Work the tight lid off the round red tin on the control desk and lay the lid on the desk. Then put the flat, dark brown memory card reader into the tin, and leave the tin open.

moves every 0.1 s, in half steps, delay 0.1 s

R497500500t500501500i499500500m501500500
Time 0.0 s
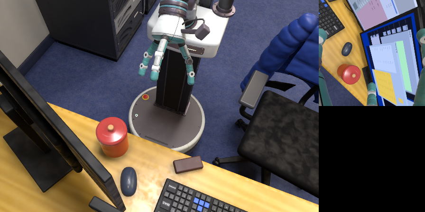C558 R507606334487565425404474494119t500431623i559534623m441534623e524548430

R493506503t500512500i490494500m510494500
R488518504503502500500
R479532505507504500500t500510499i491495499m509495499
R474544506509504501500t500507499i491495499m509495499
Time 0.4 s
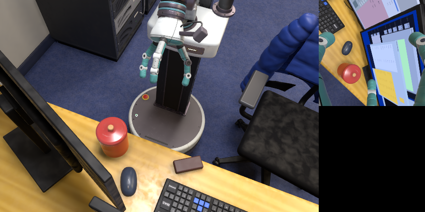C558 R506609335486566426404474494102t500442623i550529624m450529624e523548429

R470554508510506500500t500506500i490494500m510494500
R464562509512508501500t500505500i489494500m511494500
R460566511512508501500t500505500i489494500m511494500
R460568511513508499500t500507500i490494500m510494500
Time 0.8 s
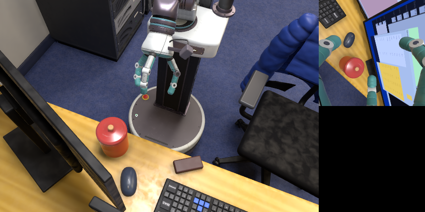C558 R500621337483572433404474496080t500449623i539522623m461522623e522549423

R460568511513508499500t500508500i490494500m510494500
R459568513513506499500t500509500i490494500m510494500
R459568513513506499500t500509500i490494500m510494500
R459568513513508499500t500511500i496497500m504497500
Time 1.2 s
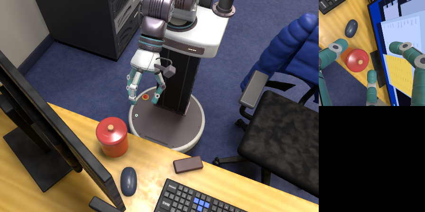C558 R492636339480578440403474499056t500459623i527516623m473516623e518552414

R459566513514508498500t500512500i495497500m505497500
R459566513514506498500t500512500
R459568513513506499500t500504499i492495498m508495498
R459568513511506498500t500515494i478488489m522488489
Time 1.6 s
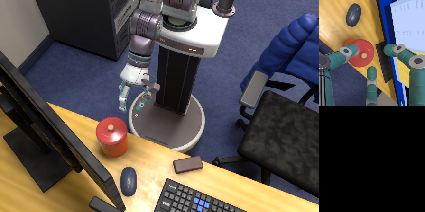C558 R485651341478584450403476501037t500473623i522512623m479512623e511557404

R460568511512508496500t500506498i493496497m507496497
R459568513512508496500t500514495i487493493m513493493
R461566514512506496500t500495504i512507506m488507506
R462564512510506497500
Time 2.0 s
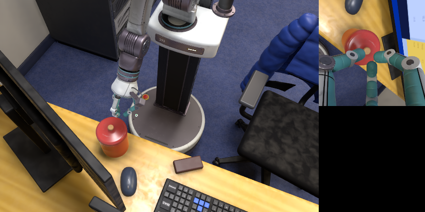C558 R476667344478589460402478504009t500484619i508505618m492505618e502567392

R465558512510506497500
R470550511510504497500
R476538510507504497500t500499500
R483528507504502498500
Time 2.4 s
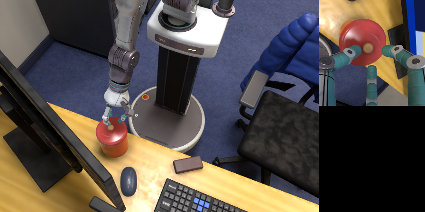C558 R470678345479592466402480506033t500476624i520511623m480511623e496573388

R488516506
hold
R498500503500500500500
hold
R499500502
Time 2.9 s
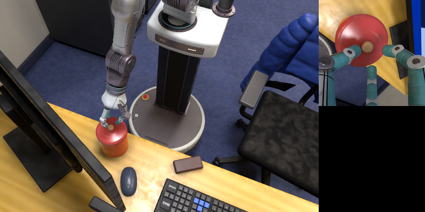C558 R468681346480592468402481507033t500476623i520512623m480512623e494577386

hold
hold
R498498503
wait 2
R499502502
R499514502
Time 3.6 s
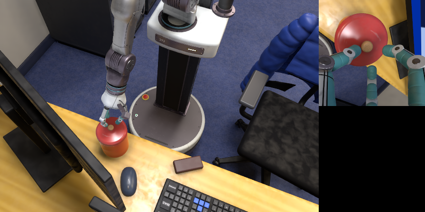C558 R468681346479592468402481507033t500476623i520512623m480512623e494577386

R500526500
R497534498
R496536495
R496530495
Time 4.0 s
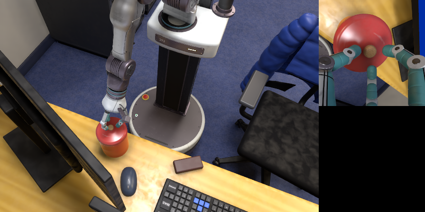C558 R468687346480592468402481507033t500476623i520512623m480512623e492580384

R497520498
R498508499
hold
R497502500t500499500
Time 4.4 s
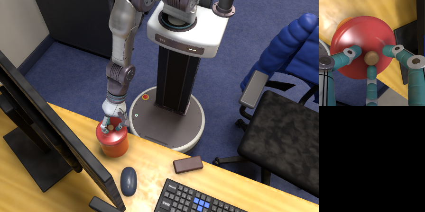C558 R468690345480592468402481506033t500477623i520512623m480512623e491584382

hold
Rt500504500i495497500m505497500
hold
R497504500i495497500
Rt500505500i495497499m505497499
Ri495497500m505497500
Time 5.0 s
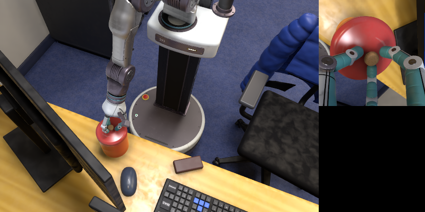C558 R468690345480592468402481506025t500480623i516509624m484509623e491585382

R496502502t500504500i495497500m501500500
Rt500504500i495497500
Rt500505500i500500499
Rt500502499i495497497m505497498
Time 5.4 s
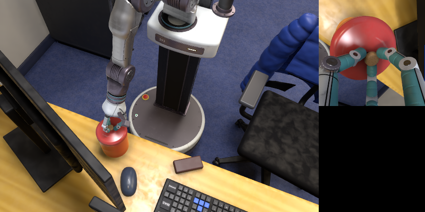C558 R468691345480592468402481507017t500485623i513507624m485508623e491585382

Rt500506497i489494494m511494495
Rt500509495i484491491m516491492
Rt500510495i484491491m516491492
Rt500506497i489494494m510494495
hold
R499502502
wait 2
Rt500508497i487493493m512493494
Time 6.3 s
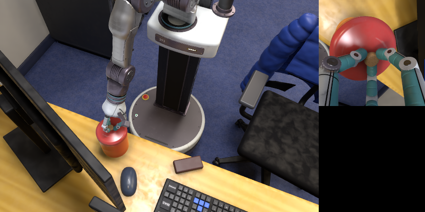C558 R468691345479592467402481507014t500486622i511507623m487507623e491585382

Rt500509496i485492492m514492493
Rt500510495i485492491m514492492
Ri485492491
R499498502
R499492502
R499486502t500508496i487493493m512493493
R500484503t500506498i489495495m510495495
R500478503t500506497
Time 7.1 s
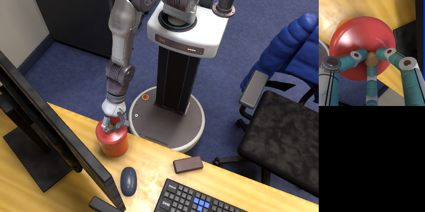C558 R467690345480592468402481507014t500486622i511507623m487507623e491584382

R499472502i489494494
R498470503m510495495
R498472503t500507497i487493493m512494494
R500480503t500508496i486493492m513493493
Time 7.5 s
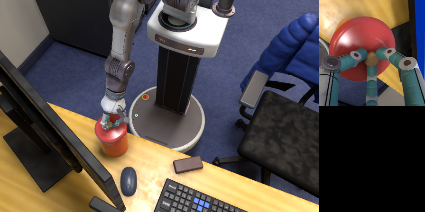C558 R467684345479592467402481507015t500486622i512507623m487507623e493580384

R499486502t500510496i484492491m514492492
Ri484492491
Ri485492491
Ri485492491
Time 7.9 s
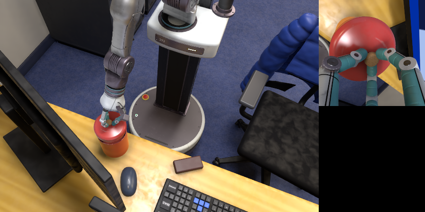C558 R467681345480592468402481507014t500486622i511507623m487507623e493578386

hold
R504498501
R520498497500496500500
R541498490500490500500
R564496482500482500500
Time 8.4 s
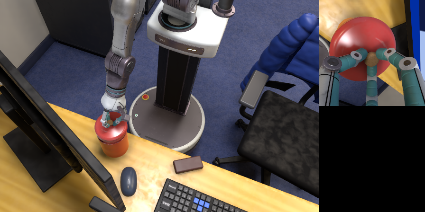C558 R469681344480592467402481505014t500486623i511507623m487507623e494577385

R585496477500476500500
R597498473500472500500
R598504472500472500500
R581534476500478500500
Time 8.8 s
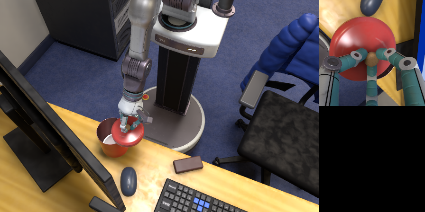C558 R485681339485592465403481489014t500486623i511507623m487507623e503576382

R559568483498484499500
R531592490
R511602498t500509495i485493491m515493492
R502604501i485493491m515493492
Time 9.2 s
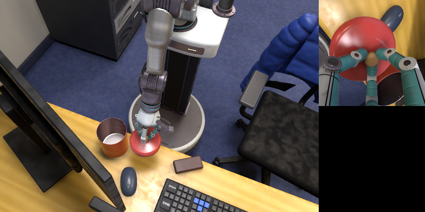C558 R498693335490592463405481478014t500486623i511507623m487507623e508586374

R500600503i485493491m515493492
R500586503i485493492m515493492
R500566503500500500500i485493492m515493492
R498544503i485493492m515493492
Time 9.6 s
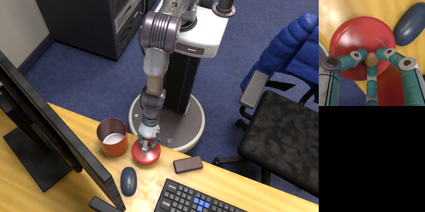C558 R498715335490592463404481478014t500486622i511507623m487507623e507605366

R498526503i485493491m515493492
Rt500508496i487494493m513494493
R499502502t500506497i489495495m511496495
Ri489496495m510496495
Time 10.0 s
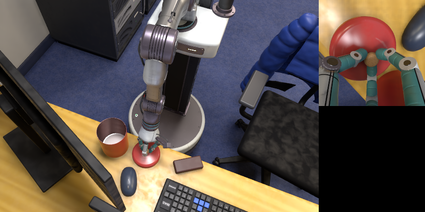C558 R498721335490592463404481477014t500486622i511506623m487507623e506611365

Rt500507497i488495494m511495495
Rt500506498i490496496m509496496
Rt500502499i497499499m503499499
R499500502t500499500i501501500m499500500
Rt500496500i503502500m497502500
Rt500495500i504502500m496503500
Rt500481500i517510499m484509500
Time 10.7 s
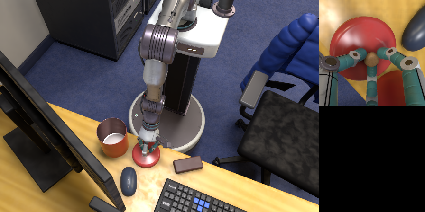C558 R498721335490592463404481477018t500484622i514508623m486508622e506612365

Rt500465500i525514500m471517500
Rt500460498i522513499m467519498
Rt500464498i514508500m469518497
R498504503t500495500m471517496
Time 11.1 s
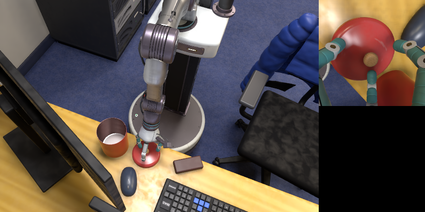C558 R499721335490592463405481477075t500449621i536521623m464521622e506611365

Rt500509502m497501500
R499496502t500512503m509495503
R499494502m512493504
R499494502
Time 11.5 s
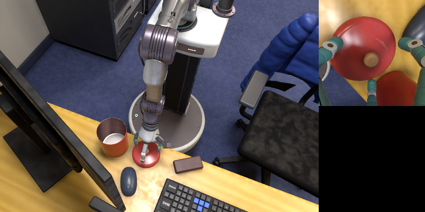C558 R498721335490592463404481477083t500452623i539523624m455526622e506611365

R500490503t500501500
R501472508502496501500t500501500
R504454512502488504500
R510450507506472509500
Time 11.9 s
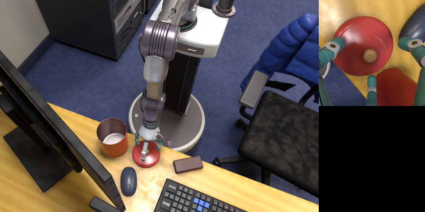C558 R499717336490593463405480475078t500454623i539523624m460523623e507608366

R514456500510456514500
R516466494511448515500
R516474492511446515500
R514478490511444515500
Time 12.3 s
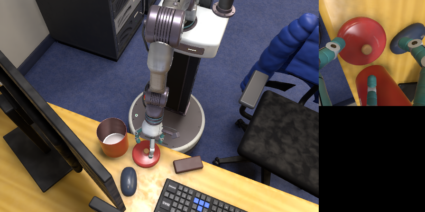C558 R502708336492594467421474445078t500454623i539523624m460523623e509599367

R514480490511444515500
R516486492510444514500
R517490490510444514500
R517494490510442514500
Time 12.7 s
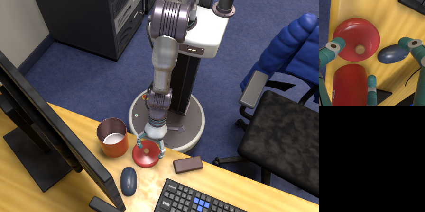C558 R506705333495596472453472416078t500454623i539523624m460523623e512596368

R516498492508442513500
R516500492509444511500
R517500490509444511500
R517502490509442511500
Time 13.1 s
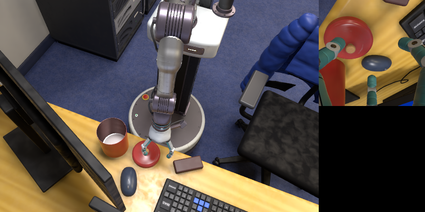C558 R509705331496597477495476403078t500454623i539523624m460523623e514596367

R516504492509442511500
R516506492507442510500
R516506492507442510500
R516506492509442509500
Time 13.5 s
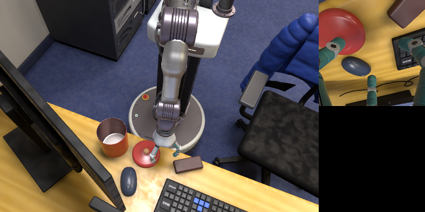C558 R513706329498598482538484409078t500454623i539523624m460523623e517599366

R516506492509442509500
R516508492507442507500
R516508492507442507500
R516508492508442506500
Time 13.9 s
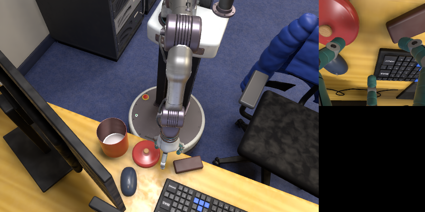C558 R517708326499599487574492433078t500454623i539523624m460523623e519602365

R516508492507442505500
R517510490507442505500
R517510490507442505500
R516510492508442503500
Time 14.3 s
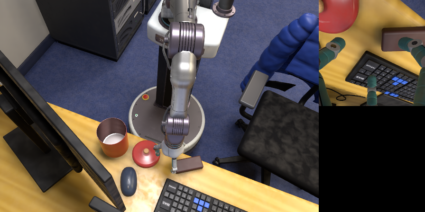C558 R520710324500600493595498470078t500454623i539523624m460523623e522607364

R516510492506442502500
R514510490506446502500
R512510494504450501500
R511506495504462501500
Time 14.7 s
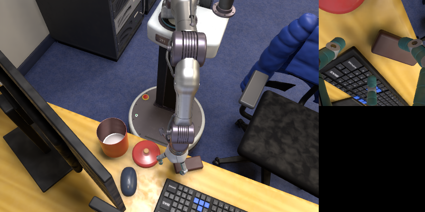C558 R524713322500600498599500511078t500454623i539523624m460523623e524613363

R507504497503474500500
R503502500500486500500
hold
hold
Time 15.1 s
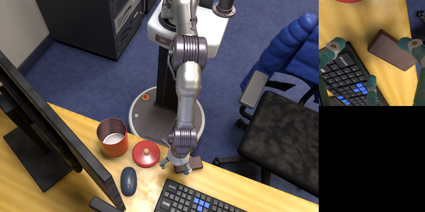C558 R525714321500600500596500528078t500454623i539523624m460523623e525616362

R499498502500500500500
hold
R499508502500504500500
R498524503500510500500
R498538503500512500500
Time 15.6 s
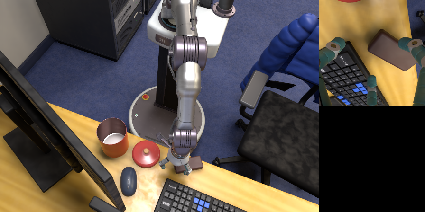C558 R525714321500600500596500527078t500454623i539523624m460523623e525617362

R498546503500508500500
R499542502
R499532502
R499520502
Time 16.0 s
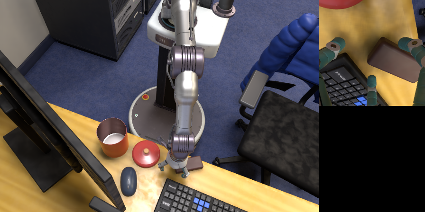C558 R525723321500600501598500522078t500454623i539523624m460523623e525626362

hold
R500502503
hold
hold
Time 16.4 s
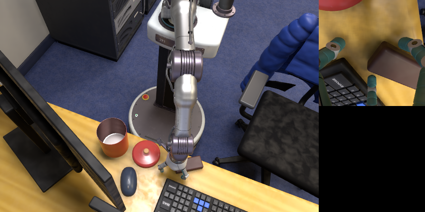C558 R525726321500600500598500522078t500454623i539523624m460523623e525629362

hold
Ri493496500m507496500
Ri492495501m508495501
Ri496498502m504498502
Ri496498502m504498502
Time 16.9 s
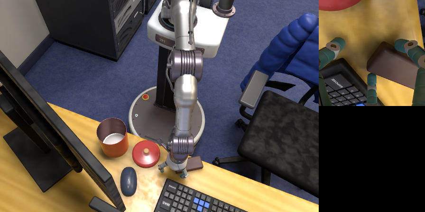C558 R525726321500600500598500522069t500454623i534520624m466520624e525629362

Ri496498502m504498502
Rm504498502
Ri495497502m505497502
Ri494496501m506497501
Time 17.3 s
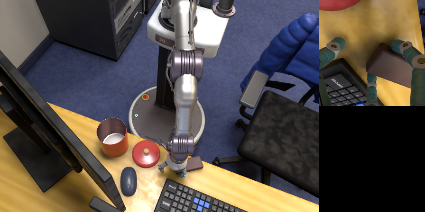C558 R525726321500600500598500522065t500454623i531518626m469518626e525629362

Rm507496500
Ri492495500m508495500
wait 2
R499484502m508496499
R499468502
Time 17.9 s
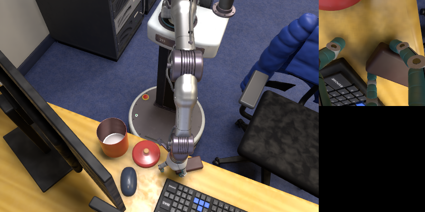C558 R525726321500600500598500522063t500454623i530517628m470517628e525629362

R499454502
R500442503
R504428505
R508418506500498500500
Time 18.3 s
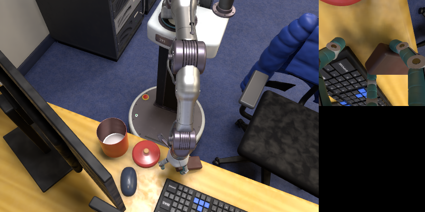C558 R525715321500600500598500522063t500454623i530517628m470517628e525619362

R513408506500496500500
R514402508
R501398513
R482402519500504500500
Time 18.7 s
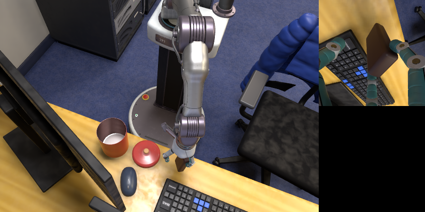C558 R528693322500600499597500524063t500454623i530517628m470517628e526598366

R454414527501512498500
R429430531503518500500
R415444533503522500500
R408456533500524500500
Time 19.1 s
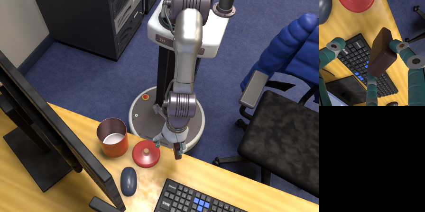C558 R517679327500600500599500514063t500454623i530517628m470517628e522586371

R407460535500526500500
R406462536500526500500
R403464537500528500500
R401470536501528498500
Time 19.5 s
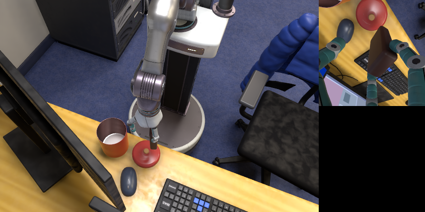C558 R495670335500600499600500493063t500454623i530517628m470517628e508577379

R403476534501528498500
R407484535500526500500
R414492532500524500500
R424498527500522500500
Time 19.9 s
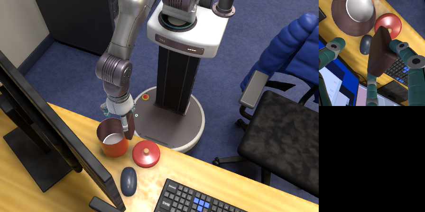C558 R478666341500600500597500476063t500454623i530517628m470517628e500576383

R437500524500518500500
R449500520500514500500
R461500517500510500500
R472500512500508500500
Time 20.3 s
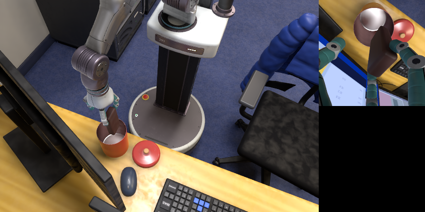C558 R465666346500600500593500464063t500454623i530517628m470517628e492578386

R485498507
hold
R500498503499500502500
hold
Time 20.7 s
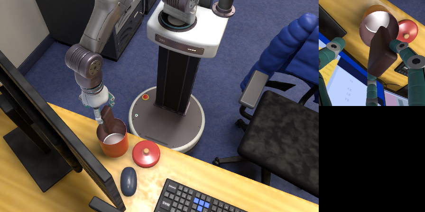C558 R462666347500600500592500461063t500454623i530517628m470517628e490579387

hold
R497518500
R497538500500500500500i495497499m505497499
R497556500
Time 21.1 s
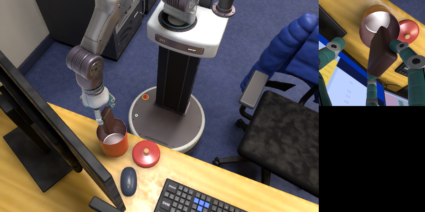C558 R462669347500600500592500461063t500454623i530517628m470517628e490579386

R498570499
R500580500
R499584502
R500580503
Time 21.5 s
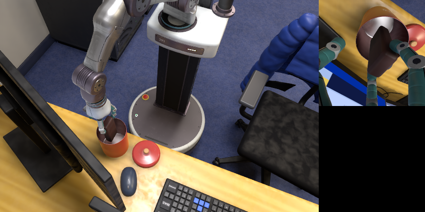C558 R462687346500600500592500461063t500454623i530517628m470517628e486591381

R500574503
R500558503
R499544502
R499530502
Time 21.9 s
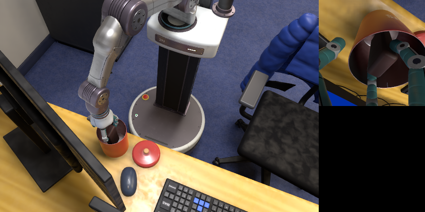C558 R462700346500600500592500461063t500454623i530517628m470517628e485599378

R500518503
R500508503
hold
R499498502
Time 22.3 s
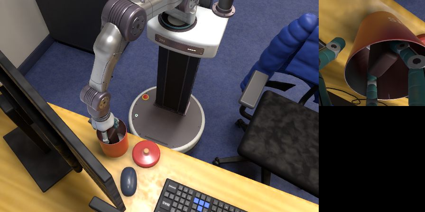C558 R462704346500600500592500461063t500454623i530517628m470517628e484603377

hold
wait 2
Ri501501500m499501500
hold
hold
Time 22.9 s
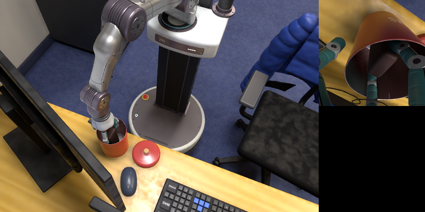C558 R462703346500600500592500461063t500454623i530517628m470517628e484603377

Ri501501500m499501500
hold
hold
hold
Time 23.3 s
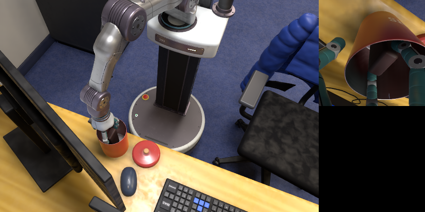C558 R462703346500600500592500461065t500454623i532518628m469518628e484603377

hold
hold
R499492502
R500482503
R500468503
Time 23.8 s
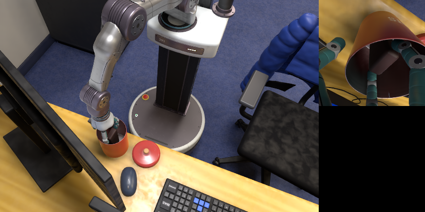C558 R462702346500600500592500461066t500454623i532519628m469518628e484602377

R500456503i501501500
R500438503499500502500m499501500
R500426503495500504500
R500430503486500510500
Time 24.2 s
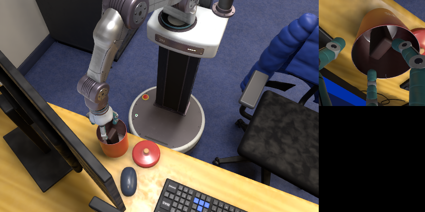C558 R462692346499600499592500461067t500454623i533519628m468518628e485595379

R499442504477500515500
R501454506472500519500i501501500m499501500
R501462506471500521500
R502468504471500521500
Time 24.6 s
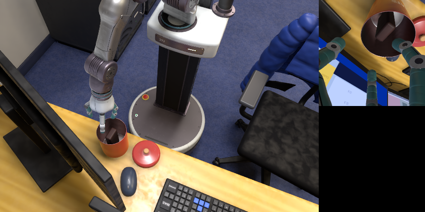C558 R462680346487597481592505461068t500454623i533519628m467519628e490581386

R502472504472500519500
R502474504472500519500i501501500m499501500
R499474504471500521500
R499474504471500521500
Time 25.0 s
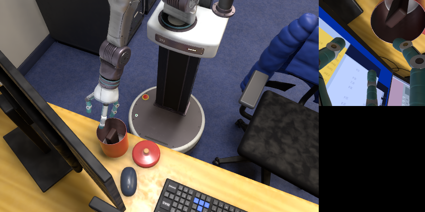C558 R462673346471586459591511459069t500454623i534520628m466519628e493572391

R500474503472500519500
R500476503473500518500i501501500m499501500
R500480503477500515500
R500484503482500512500
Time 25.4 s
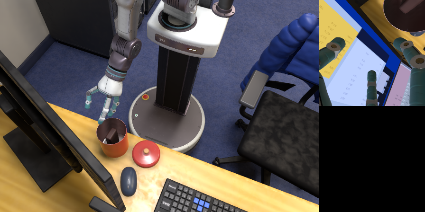C558 R462668346460572444589515457071t500454623i535520628m466520628e494571392

R499488502486500510500
R499494502
Ri501501500m499501500
hold
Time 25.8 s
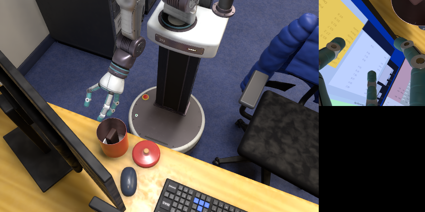C558 R462666346457567439588516456071t500454623i535520628m465520628e494572391

hold
hold
hold
Ri501501500m499501500
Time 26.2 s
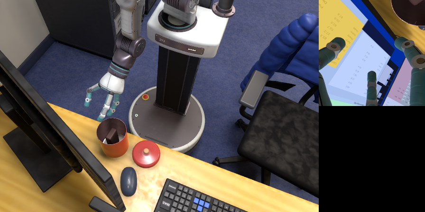C558 R462666346458567439588516456072t500454623i536521628m464521628e494572391

hold
hold
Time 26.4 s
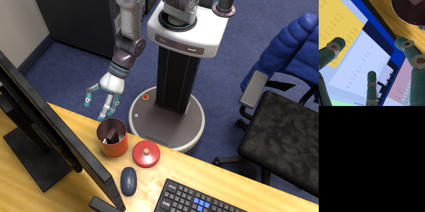C558 R462666346458567439588516456073t500454623i537521628m464521628e494572391

hold
hold
Ri501501500m499501500
hold
hold
hold
hold
Ri501501500
Rm499501500
hold
hold
hold
hold
Ri501501499
Rm499501499
hold
hold
hold
Ri501501499
Rm499501499
hold
hold
Ri501501499
Rm499501499
hold
hold
Ri499500500m501500500
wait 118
done
